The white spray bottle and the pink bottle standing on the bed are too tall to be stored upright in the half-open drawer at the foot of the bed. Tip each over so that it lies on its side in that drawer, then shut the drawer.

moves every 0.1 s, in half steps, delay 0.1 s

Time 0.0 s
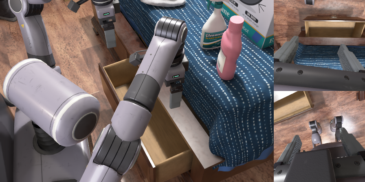C551 R511668387500600500525500403094e481639327 L467659439500600501475499597094e403634455

hold
R500504500 L500504500
R500514500e500514500 L500514500e500514500
R500528500e500532502 L500530500e500530500
R500542500e500542500 L500542500e500542500
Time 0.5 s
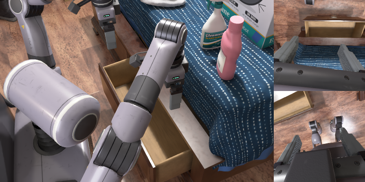C551 R511671387500600500525500403094e481642326 L467662439500600501475499597094e403637455

R500552500e501540494 L500550500e498546502
R500550500e501540494 L500550500e498544504
R500544500e500540498 L500544500e500542502
R500540500e500542500 L500540500e500540500
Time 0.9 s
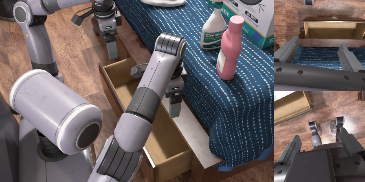C551 R511682387500600500525500403094e481651326 L467672439500600501475499597094e403646456

R500540500e500542500 L500540500e500540498
R500542500e500540500 L500542500e500542500
R500540500e500540500 L500540500e500542500
R500538500e500540500 L500538500e500540500
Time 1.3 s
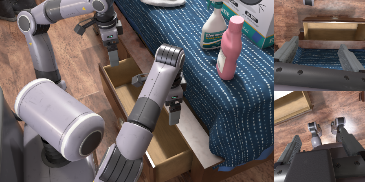C551 R511691387500600500525500403094e481660326 L467681439500600501475499597094e403655456

R500538500e500540500 L500538500e500540498
R500540500e500540500 L500540500e500540500
R500534500e498542504 L500534500e502538498
R500522500e497538508 L500520500e503530494
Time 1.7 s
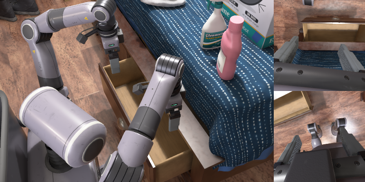C551 R511699387500600500525500403094e481668326 L467689439500600501475499597094e403664456

hold
R500500500
hold
hold
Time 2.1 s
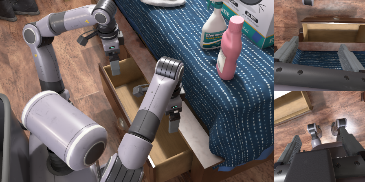C551 R511699387500600500525500403094e481671327 L467690439500600501475499597094e403665455

L500502500
R500500496 L502502502500498496500
R501500490 L507504509501494488500e494514521
R502498482 L512506517504488477500e485526532
R505496469 L519508526502482464500
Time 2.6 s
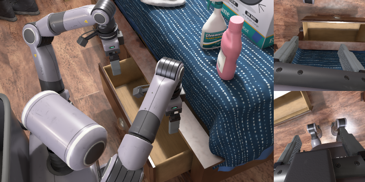C551 R511699385500600500525500403094e481670324 L468691440506600501472500596094e401668459

R509494455 L526506533499476454500
R510492443 L532506539494470446500
R511492434 L539506542490466443500
R510490428e497478432 L541504542486466443500
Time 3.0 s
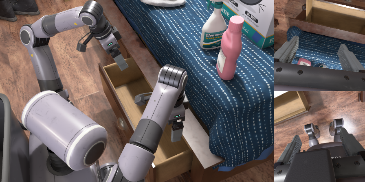C551 R513698375500600500525500403094e482665312 L474692448540592504457515589094e391679467

R512488422e494480430 L545504541480466446500
R513488420e496486430 L548502539474466446500
R515490420e499492432 L554500538471464451500
R513490420e505500431 L560500538467462455500
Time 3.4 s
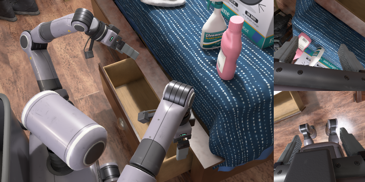C551 R516696358500600500525500403094e481662297 L484693456572569505449548571094e386694476

R512490422e511508432 L567498539463460460500
R512492428e508508441 L575498538460458464500
R511492436e501506452 L577500540456458469500
R510492445e496504460 L573500540453460471500
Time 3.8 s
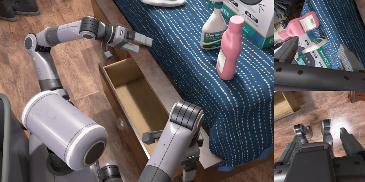C551 R518694342500600500525500403094e482663283 L499692465586549513450578538094e389695477

R507494457 L565498545451462471500
R505496469 L560498548451464471500
R502498482 L556500548448466469500
L552500551444468470500
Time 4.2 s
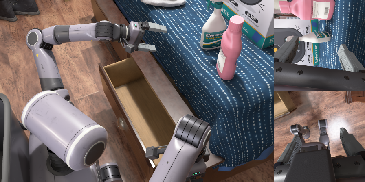C551 R520692334500600500525500403094e482664278 L512692474591536521465593494094e394689476

L546500551444472470500
L542500552444474470500
L540502552442478468500
L538504550440482468500
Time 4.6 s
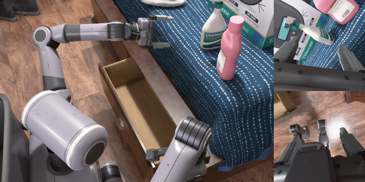C551 R520692333500600500525500403094e482664278 L522692485593525527490587452094e401691479

L538508550440484468500
L539510548440488468500
L539514546440492468500
L539518544440496468500
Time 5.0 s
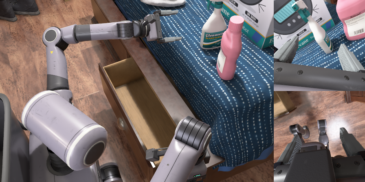C551 R520692333500600500525500403094e482664278 L531694495595516527514557419094e408697483

L536520538440498468500
L534522535445502472500
L529520529453504477500
L522514520466504484500
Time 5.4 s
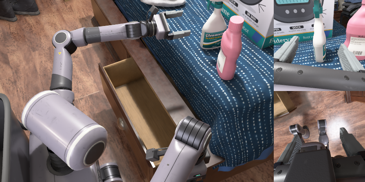C551 R520692333500600500525500403094e482664278 L539699503597506523522515404094e414704486

L513510511477504490500
L505504506489502495500
hold
L500500500
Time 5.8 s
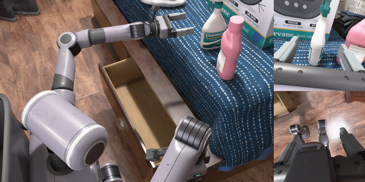C551 R520692333500600500525500403094e482664278 L541700505598503520520500402094e416706486

hold
L504504500
L512510503
L525518505500502500500
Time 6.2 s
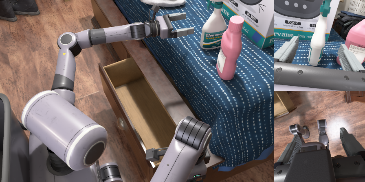C551 R520692333500600500525500403094e482664278 L543701505598503520520500402094e417707486

L541528508500504500500
L555534510500504500500
L566538515500504500500
L570536515500504500500
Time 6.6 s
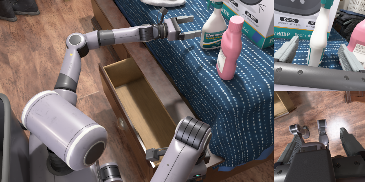C551 R520692333500600500525500403094e482664278 L554708507599503517517500401094e428708485

L568528511500504500500
L559518508500504500500
L547510507
L539506506
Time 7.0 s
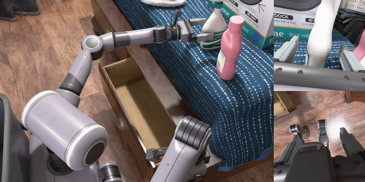C551 R520692333500600500525500403094e482664278 L567713509599504514514500401094e443708481

L531504507
L523502504
L512498501502500500500
L504500500
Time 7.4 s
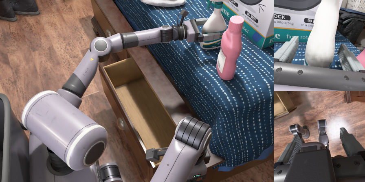C551 R520692333500600500525500403094e482664278 L572714509599503514514500401094e449707477

L500500502500500500500
hold
hold
L500500500500500500460
L500500500500500500460
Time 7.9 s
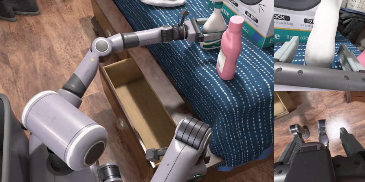C551 R520692333500600500525500403094e482664278 L572714510599503514514500401094e450707477

L500500500500500500460
hold
hold
L500500500500500500485
hold
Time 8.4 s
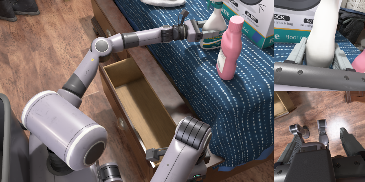C551 R520692333500600500525500403094e482664278 L572714510599503514514500401058e450707477

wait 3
L494484501
L486464502498498500500
L464440498492490503500
L441428494486482503500
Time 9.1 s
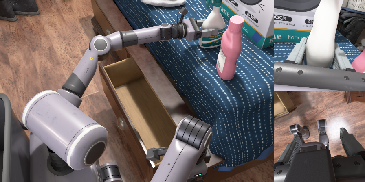C551 R520692334500600500525500403094e482664278 L568709510598506517517498401058e446701477

L419444499480476504500
L409464500479472506500
L407482496479470508500
R500500498 L407494494479470508500
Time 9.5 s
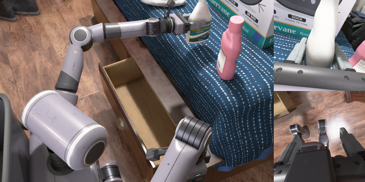C551 R520692334500600500525500403094e482664278 L550701510592516535538485409058e427692479

L407506494479470508500e429504514
L407510494481470508500e437506509
L409518492483470510500
L409528492483468512500
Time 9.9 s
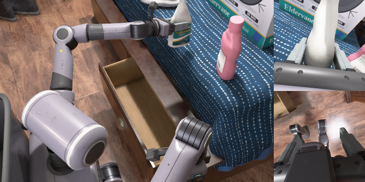C551 R520692333500600500525500403094e482664278 L530705509580529552559476423058e413694482

L411538492481470514500
L413546491482470516500
L415556493482472518500
L419564491480474518500
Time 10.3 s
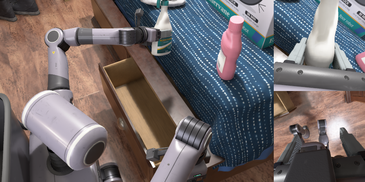C551 R520692333500600500525500403094e482664278 L511716508562546563577475442058e405699483

L423572492478476517500
L427580492476476517500
L433588493474478517500
L439592497471478515500
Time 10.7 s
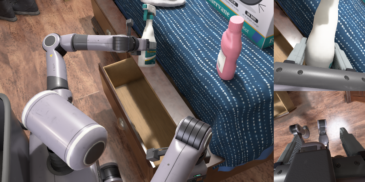C551 R520692333500600500525500403094e482664278 L495734506544565562589476461058e400709486

L446596500471478513500
L450594499471478513500
L458592501471478513500
L464586502471478513500
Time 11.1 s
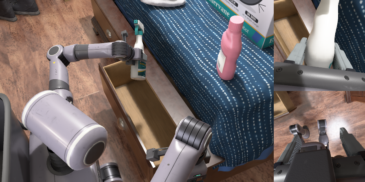C551 R520692334500600500525500403094e482664278 L484755506528581551596479482058e400730488

L468580503473476513500
L472572501473474513500
L480562500475474513500e510510501
L484552500475474511500
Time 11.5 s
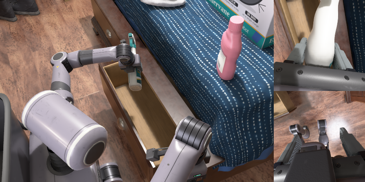C551 R520692333500600500525500403094e482664278 L478772507511592537599487504058e402736488

L490548497475474511500
L492546497475474509500
L496542496474474505500e520522498
L498540496472474503500e514514498
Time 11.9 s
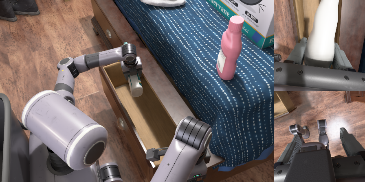C551 R520692334500600500525500403094e482664278 L476783507499598519597496526058e407744487

L500542496472478499500
L502544496475482495500
L502536496481486494500
L504526496485492496500
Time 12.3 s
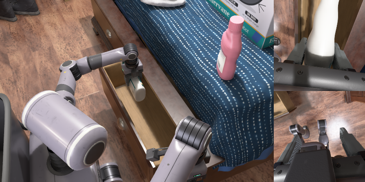C551 R520692334500600500525500403094e482664278 L476793506500600500592500540058e408747486

L502512498
hold
L500494500
hold
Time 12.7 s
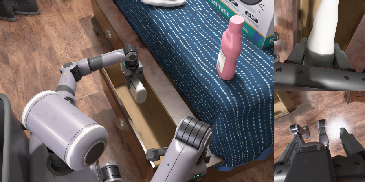C551 R520692334500600500525500403094e482664278 L477796506501600497591500541058e408748486

L500496500
L500510500
L500528502502500500500
L498554502
L498572502502500502500
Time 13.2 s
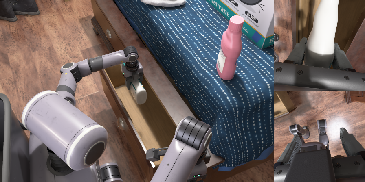C551 R520692334500600500525500403094e482664278 L477801506501600498591500541058e408751485

L498588502
L500594502
L498596502
L500596502
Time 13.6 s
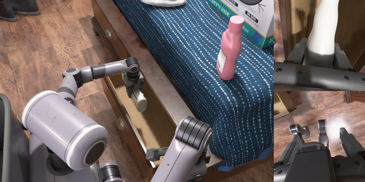C551 R520692334500600500525500403094e482664278 L476821507500600498591501540058e410759482

L500596502502498500500
L502596502504500500500
L502596502
L502596502502500500500
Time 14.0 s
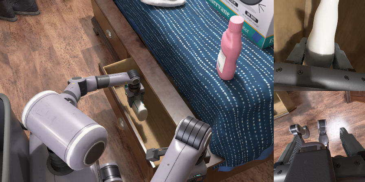C551 R520692334500600500525500403094e482664278 L476844508500600500591500540058e415769477

L502590502
L502580500
L502560500
L502540500
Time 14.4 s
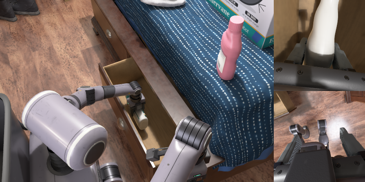C551 R520692334500600500525500403094e482664278 L476863508500600500591500541058e425776470

L502524502
L502518500
L502508500
hold
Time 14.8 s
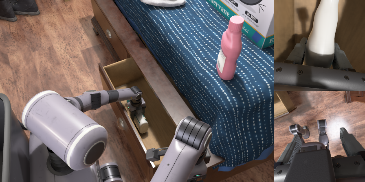C551 R520692334500600500525500403094e482664278 L476870508500600501591500541058e429778468

hold
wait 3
L500496500
L500500500
L500504500
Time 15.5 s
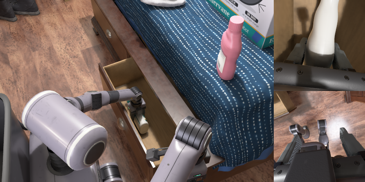C551 R520692334500600500525500403094e482664278 L476870508500600501591500541058e430778468

L502504500
L500506500
L500494500
hold
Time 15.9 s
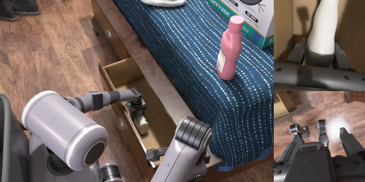C551 R520692333500600500525500403094e482664278 L476871508500600500591500541057e430778467

hold
hold
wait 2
L500500502500500500516
hold
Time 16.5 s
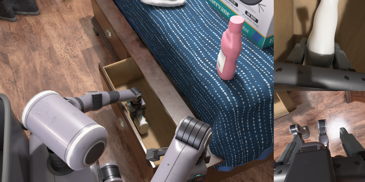C551 R520692333500600500525500403094e482664278 L476871508500600501591500541058e430778467

hold
L500500502
hold
hold
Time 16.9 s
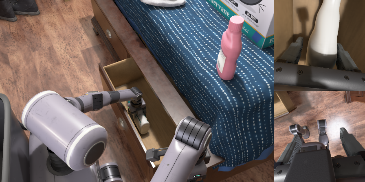C551 R520692333500600500525500403094e482664278 L477871508500600501591500541074e431778467

L500496500
L500480500
L500460500502500502500
L500442498
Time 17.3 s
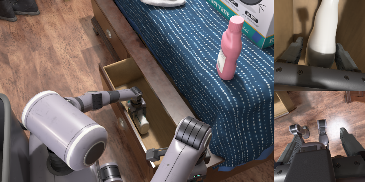C551 R520692333500600500525500403094e482664278 L477868508500600501591500541074e427777469

L502428496
L505412493
L507402489502500502500
L508398483
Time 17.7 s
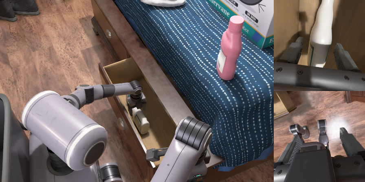C551 R520692333500600500525500403094e482664278 L478851507499600502591500541074e417770476

L510400479502500502500
L511400475502500502500
L513402470502500502500
L514404466504500502500
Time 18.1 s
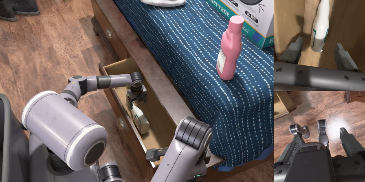C551 R520692333500600500525500403094e482664278 L480830502498600505591500541074e412761481

L516406462
L521402453498502500500e513486507
L528400447496504500500
L540400439498508500500e544494501
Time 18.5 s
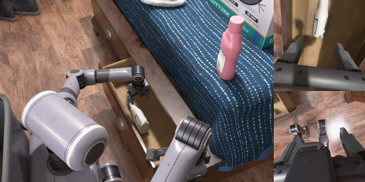C551 R520692333500600500525500403094e482664278 L484809492498600506592500540074e414757483

L547400437502512500500e557476506
L553402436506516501500e571456508
L560406437510518503500e583450503
L566408439516520502500e594448494
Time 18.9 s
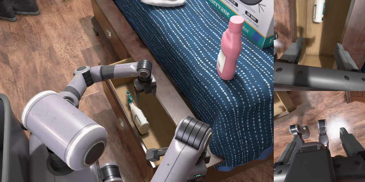C551 R520692333500600500525500403094e482664278 L494788479497600509595500531074e429750484

L568408440522520502500e597440485
L565410447528520501500e590426480
L563410451532518501500e582406475
Re500500498 L560408455538516500500e577384466
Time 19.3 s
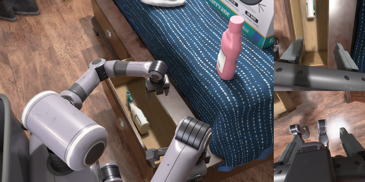C551 R520692333500600500525500403094e482664278 L508769467498596527599497517074e449734480

L558404461544514499500e573372450
L559398465550512501500e569370430
L563392467555512504500e565372409
L567390469557512504500e557384391
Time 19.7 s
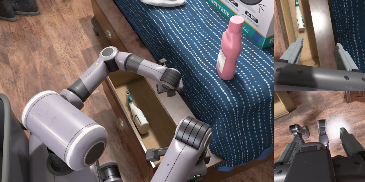C551 R520692333500600500525500403094e482664278 L521748458501582557600495505074e464707466

L573390470555514502500e546402382
L579392471552516500500e540434385
L585394471552518498500e536462389
L589400470552522496500
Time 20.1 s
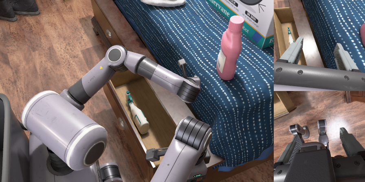C551 R520692333500600500525500403094e482664278 L537724452507553584600497493074e473691441

L593402468550526495500
L593412468548528493500
L589424468544530493500
L572444474534526494500
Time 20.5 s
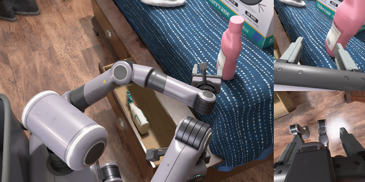C551 R520692333500600500525500403094e482664278 L557703446525519595597499475074e478692423

L552466480524520495500
L531488489514512497500
hold
L502502502500502500500
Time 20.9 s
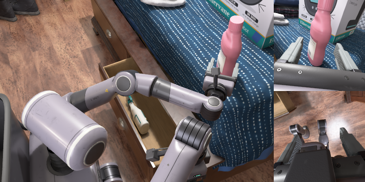C551 R520692333500600500525500403094e482664278 L566696442536504593593501464074e480693419

L500502502
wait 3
L500502502
hold
hold
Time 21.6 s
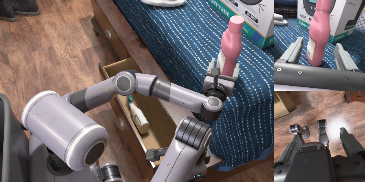C551 R520692333500600500525500403094e482664278 L566697442537504593593501463074e480693420

hold
L500500500500500500520
hold
hold
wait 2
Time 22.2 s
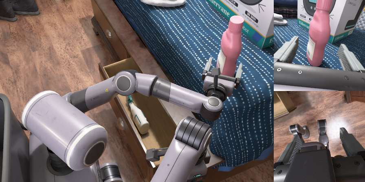C551 R520692333500600500525500403094e482664278 L566697442537504593593501463094e480693420

hold
L500502504
L503508514
L509516527
L517526542500502500500
L524532558500502498500
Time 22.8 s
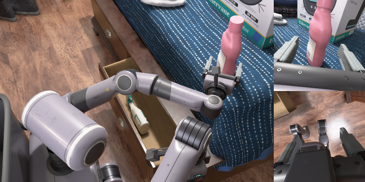C551 R520692333500600500525500403094e482664278 L568700448537504593593501463094e480695423

L528534571500502498500
L530532573
L528526571
L525520562500502500500
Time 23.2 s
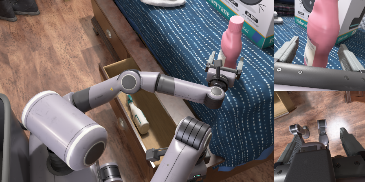C551 R520692333500600500525500403094e482664278 L574707463538504592593500462094e483702427

L520512550
L516506540
L515504531
L511504523
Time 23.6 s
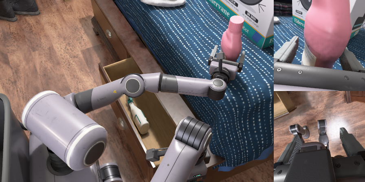C551 R520692333500600500525500403094e482664278 L578709473539504592592500461094e485708427

L505502511
hold
hold
hold
L500500500
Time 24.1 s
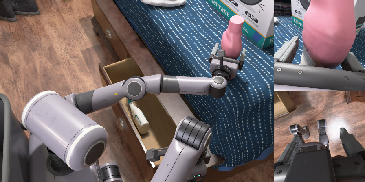C551 R520692333500600500525500403094e482664278 L578709474539504592592500461094e485709427

L500500500502500498462
hold
L500500502500500500500
hold
hold
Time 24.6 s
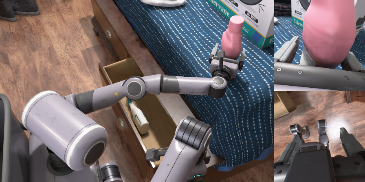C551 R520692333500600500525500403094e482664278 L578709474539503592592500461081e485709427

hold
hold
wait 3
L500502500500506500500
L502500500500514502500
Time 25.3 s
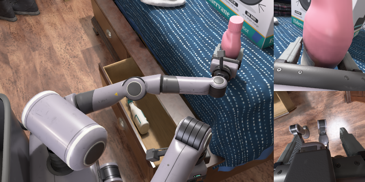C551 R520692333500600500525500403094e482664278 L579709474539503592592500461076e484708428

L502500500500522502500
L504500500500530500500
L504500500500534500500
L504498500500534500500
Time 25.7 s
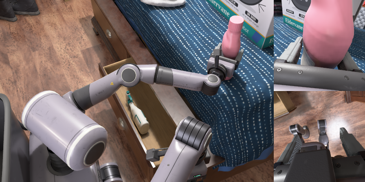C551 R520692333500600500525500403094e482664278 L579709474555503583583500445076e477699442

L504498498500534502500
L504498496500534502500
L502498498500526500500
L502498498500518500500
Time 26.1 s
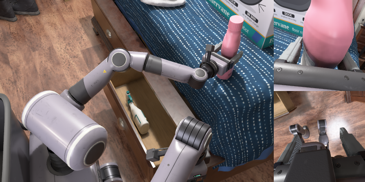C551 R520692333500600500525500403094e482664278 L580709473574504568568500426076e469695452

L502498500500510500500
hold
hold
L500498500500500500518
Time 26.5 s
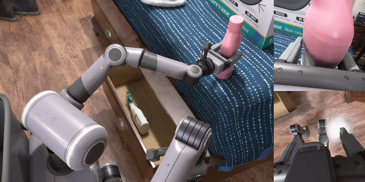C551 R520692333500600500525500403094e482664278 L580709473578504563563500422076e468694454

hold
hold
hold
hold
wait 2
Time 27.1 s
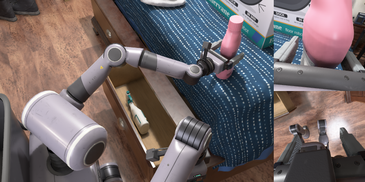C551 R520692333500600500525500403094e482664278 L580709473578504563563500422094e468694454

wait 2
L500502500500494500500
L500502500500488500500e514498478
L500500500500482500500
L498498504500474500500
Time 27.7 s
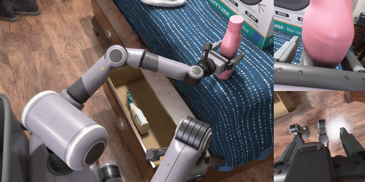C551 R520692333500600500525500403094e482664278 L580709473574504567567500426094e470694450

L498502504500470500500
L496502502500470500500
L496500502500470500500
L496500502500472500500
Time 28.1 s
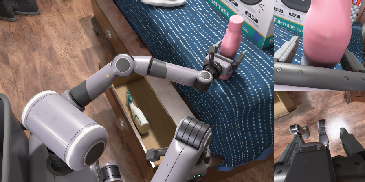C551 R520692333500600500525500403094e482664278 L579709474558504582582500442094e478699440

L498502500500478500500
L498502500500484500500
hold
L500500500500498500500
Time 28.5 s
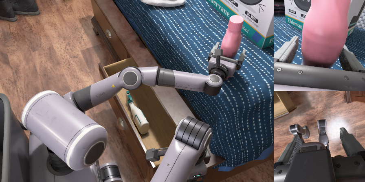C551 R520692333500600500525500403094e482664278 L579709474545504589589500455094e483705432

hold
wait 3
L500500500500500500462
hold
hold
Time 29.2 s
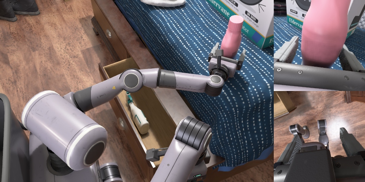C551 R520692333500600500525500403094e482664278 L579709474545504589589500455094e483705432

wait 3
L500500500
L500500500500500500492
hold
hold
L498484498
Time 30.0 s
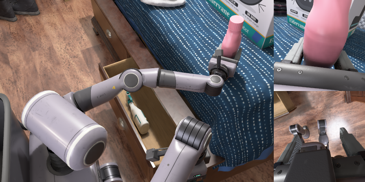C551 R520692333500600500525500403094e482664278 L579709474545504589590500455064e482705432

L491468495498500502500
L469448489490498503500
L442436486482494502500
L424450482474492505500
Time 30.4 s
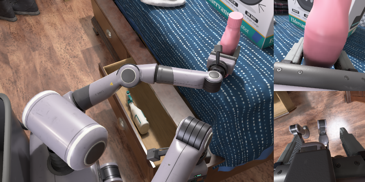C551 R520692333500600500525500403094e482664278 L573702472543513589590499457064e478696436

L413474481470490505500
L409492482468488505500
L409506482466488506500e452462539
L413520481466488506500e454472539
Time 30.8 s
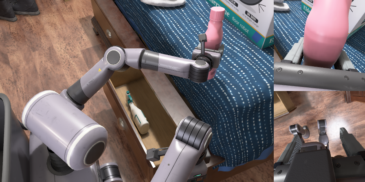C551 R520692333500600500525500403094e482664278 L555701468535536586593494465064e468686445

L414530483468486505500e458482543
L420540485468486503500e465492544
L422548484468484503500e467502544
L428560484466484504500e473512543
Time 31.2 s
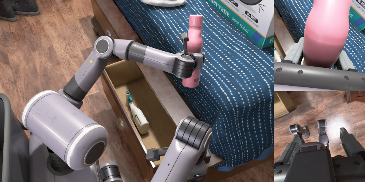C551 R520692334500600500525500403094e482664278 L537711465525558578597490476064e460684455

L432570483468484503500e474516541
L438580485468482503500e474510535
L442586484468480503500e477514533
L448592484470480503500e484526536
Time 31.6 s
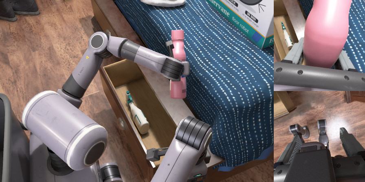C551 R520692333500600500525500403094e482664278 L524728462515576564599488492064e454687463

L454598483470480503500e490536535
L460598480470480503500e492538533
L464594480470482505500e493542531
L470592479470482505500e495542527
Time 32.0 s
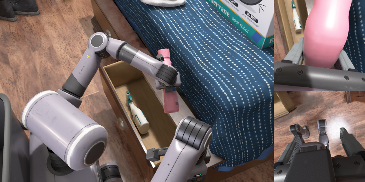C551 R520692333500600500525500403094e482664278 L515750458504589546599490509064e452696471

L473592477468482503500e495542525
L475590477470480503500e493550527
L475588477470480501500
L473590475470482499500
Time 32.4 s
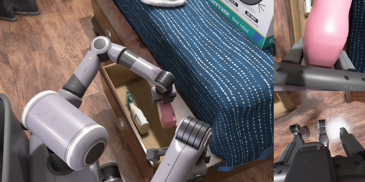C551 R520692334500600500525500403094e482664278 L509772453497597524597496526064e450707476

L471588475470482497500
L475584477472484497500
L482574482475486495500
L491554487481490494500
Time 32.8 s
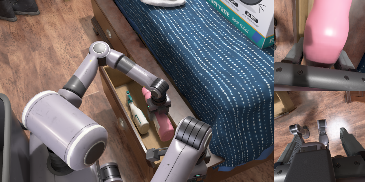C551 R520692333500600500525500403094e482664278 L504791448498600503593500538064e445718482

L495534492487492495500
L498512496
L498498498500500498500
hold
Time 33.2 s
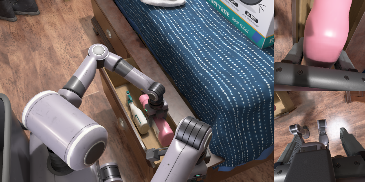C551 R520692333500600500525500403094e482664278 L503797447501600497591500541064e443721483

hold
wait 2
L502490500
hold
hold
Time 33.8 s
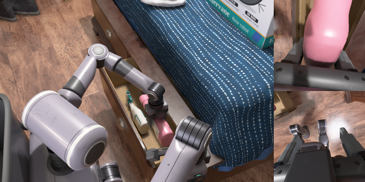C551 R520692333500600500525500403094e482664278 L504796447501600498591500541064e444721483

hold
L500508498
L500528498e508506497
L500554500498500500500e513514495
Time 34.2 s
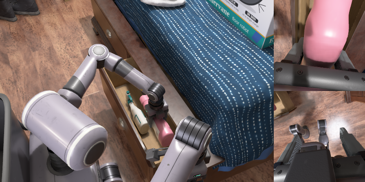C551 R520692334500600500525500403094e482664278 L504800447501600498591500541064e444722483

L502572500
L500588498
L502592498
L502596498
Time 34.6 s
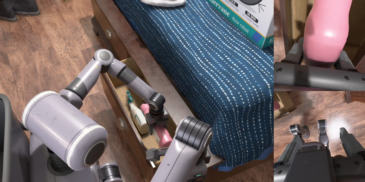C551 R520692333500600500525500403094e482665278 L504819447501600497591500541064e449729480

L502596500
L500596498e528550477
L502596498e527552473
L502596498e527556469
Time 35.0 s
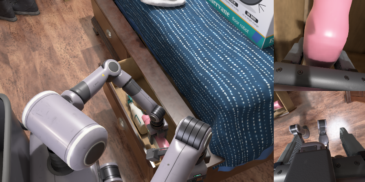C551 R520692334500600500525500403094e482664278 L504842447501600497591500541064e455741475

L502594500498498498500e523562467
L502588500e518562466
L500580500500500500500e516556464
L500560498
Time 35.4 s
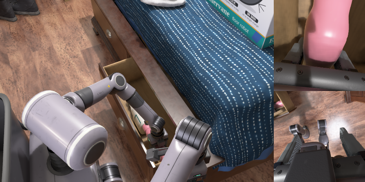C551 R520692333500600500525500403094e482664278 L504863447501600496591501541064e459754468

L500540500
L502524500
L502516500
L502506500
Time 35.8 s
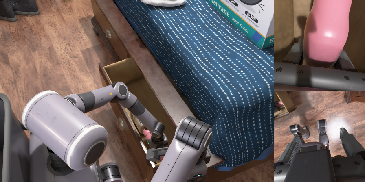C551 R520692333500600500525500403094e482664278 L504871446501600496591501541064e460760463

hold
hold
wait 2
L500496500
L500500500
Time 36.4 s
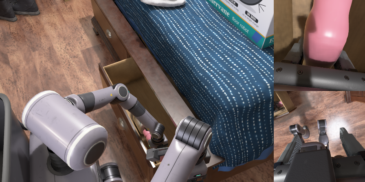C551 R520692333500600500525500403094e482664278 L504871447501600496591500541064e460761463

L500504500
L502502500
L500504500
L500494500
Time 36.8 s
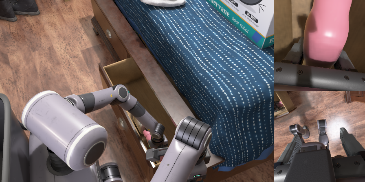C551 R520692333500600500525500403094e482664278 L504872447501600496591501541064e460762462

hold
hold
hold
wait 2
L500500502500500500516
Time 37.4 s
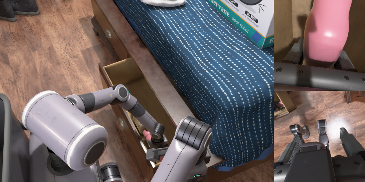C551 R520692333500600500525500403094e482664278 L504872446501600496591501541064e460762462

hold
hold
hold
hold
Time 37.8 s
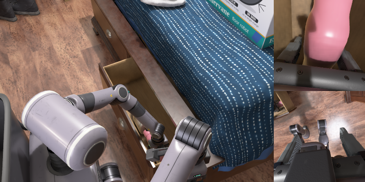C551 R520692333500600500525500403094e482664278 L505872447501600496591500541080e460762462

hold
L498494500
L498478500
L500458502
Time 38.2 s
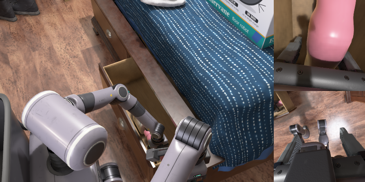C551 R520692333500600500525500403094e482664278 L504870447501600496591500541080e460760464

L498442504502498500500
L499426506
L495408511
L494396517
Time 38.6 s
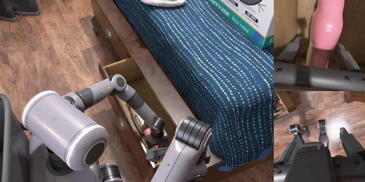C551 R520692333500600500525500403094e482664278 L504854448502600497591500542080e457749472

L490396519498502498500
L488396523e458436541
L485398528498500500500e452436537
L483398532
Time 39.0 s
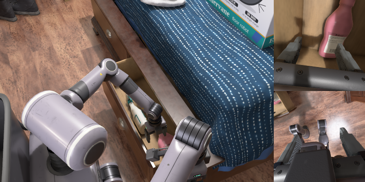C551 R520692333500600500525500403094e482664278 L502832453503600496591499541080e448735481

L478402537496500500500
L463414532496500498500
L434440519498500496500
L409464510500500496500
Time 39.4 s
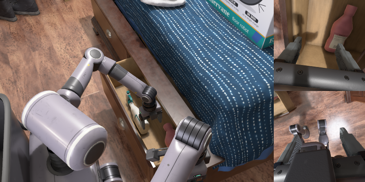C551 R520692333500600500525500403094e482664278 L493814459505600494591498541080e431728487

L396480509500498496500
L394490509502498496500
L395498511501498494500
L395506513502498496500
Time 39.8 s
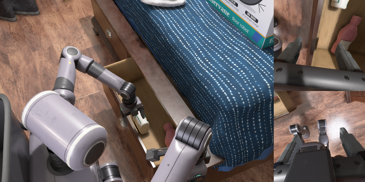C551 R520692333500600500525500403094e482664278 L470811460509599494590494542080e404729489

L395516517504498496500
L400528523504500496500e383510458
L408544528504500496500e403502458
L421558533504500496500e436488469
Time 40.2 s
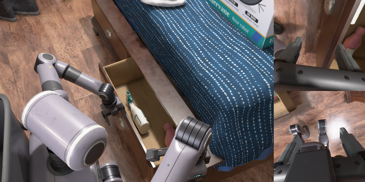C551 R520692333500600500525500403094e482664278 L450816465514599497590489543080e379731481

L434572539504500498500e481476492
L457580547502500496500e523478512
L485580550501500494500e551490529
L509566545503500494500e560504530
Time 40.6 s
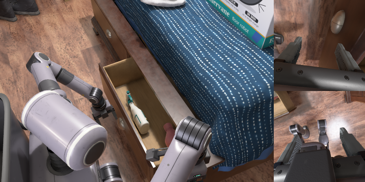C551 R520692333500600500525500403094e482664278 L440833474517599499589485543080e381727482

L528540533503500494500e551510523
L539518522503500492500e538510514
L540506518503500492500
L544504519503500492500
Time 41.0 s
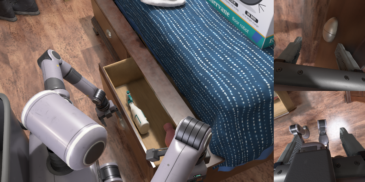C551 R520692333500600500525500403094e482664278 L446839480522598501589480542079e390729486

L557504526505498487500
L568504531506498485500
L570504531508498485500
L572504532508498485500
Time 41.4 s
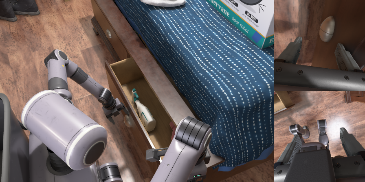C551 R520692333500600500525500403094e482664278 L459840485531595505586470541079e398731488

L574504532506498485500
L574504532506498485500e536520502
L572504530506498485500
L572504530506498483500
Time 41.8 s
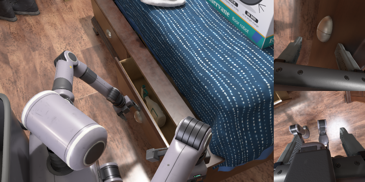C551 R520692333500600500525500403094e482664278 L474841492540591510582460541079e407735489

L572502530506498483500
L569502529506500485500e530528497
L561502526507500487500e524528495
L549502521505498489500e515528494
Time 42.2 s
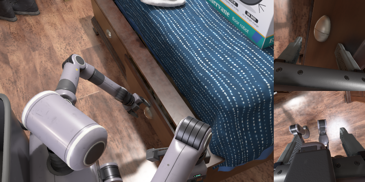C551 R520692333500600500525500403094e482664278 L488842499550586514577449539079e414741488

L534502514503498492500
L521502510
hold
hold
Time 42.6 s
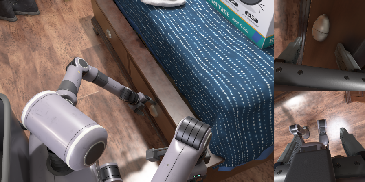C551 R520692333500600500525500403094e482664278 L494843501553584516574446539080e416744488

hold
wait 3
L498502502
hold
hold
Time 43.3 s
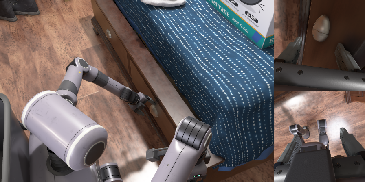C551 R520692333500600500525500403094e482664278 L493843501553584516574446539080e416744488

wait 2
L504500500
L506500501
L506500503
L509500505e500508498
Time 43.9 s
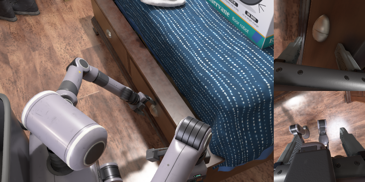C551 R520692333500600500525500403094e482664278 L494843501553584516575446539079e417744487

L511500505e502508498
L511500505
L511500505
L511500505
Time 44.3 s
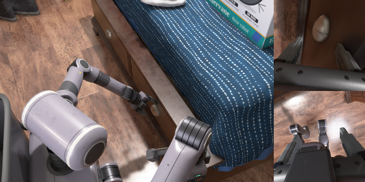C551 R520692333500600500525500403094e482664278 L495843502552584516575446539079e417745487

L515500506
L519500508
L500502500500500500500
hold
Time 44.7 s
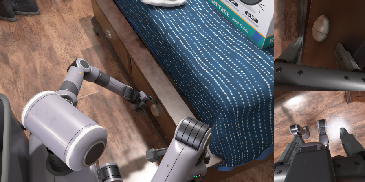C551 R520692333500600500525500403094e482664278 L495843502553583515575446538079e417745487

L500500500500498500500
hold
L502500498
hold
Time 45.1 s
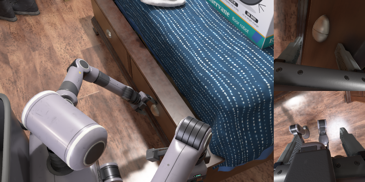C551 R520692333500600500525500403094e482664278 L495843502553583516574446539079e417745487

L498500498500500500515
L483498492500500502500
L462496482498500504500
L439488474495502509500
L424478468493502513500
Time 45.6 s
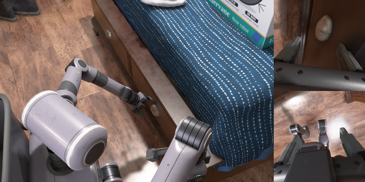C551 R520692333500600500525500403094e482664278 L490842499551585515576448539094e411742488

L424464466494502517500
L430456467492502519500
L447460476492502515500
L464470484493502511500
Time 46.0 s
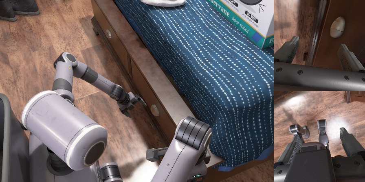C551 R520692333500600500525500403094e482664278 L475834493541591510582459541094e401733488

L483484492497502506500
hold
hold
hold
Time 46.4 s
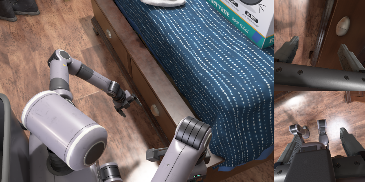C551 R520692333500600500525500403094e482664278 L471831491537592508583463541094e399731488

hold
hold
L502500500
hold
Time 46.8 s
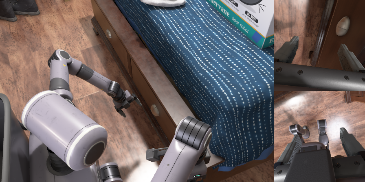C551 R520692333500600500525500403094e482664278 L472831491537592508583463541094e399731488

hold
hold
hold
hold
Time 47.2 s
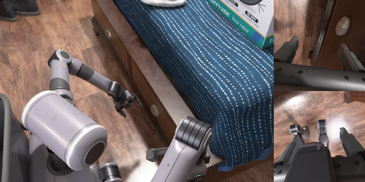C551 R520692333500600500525500403094e482664278 L472831491537592508583463541094e399731488

done
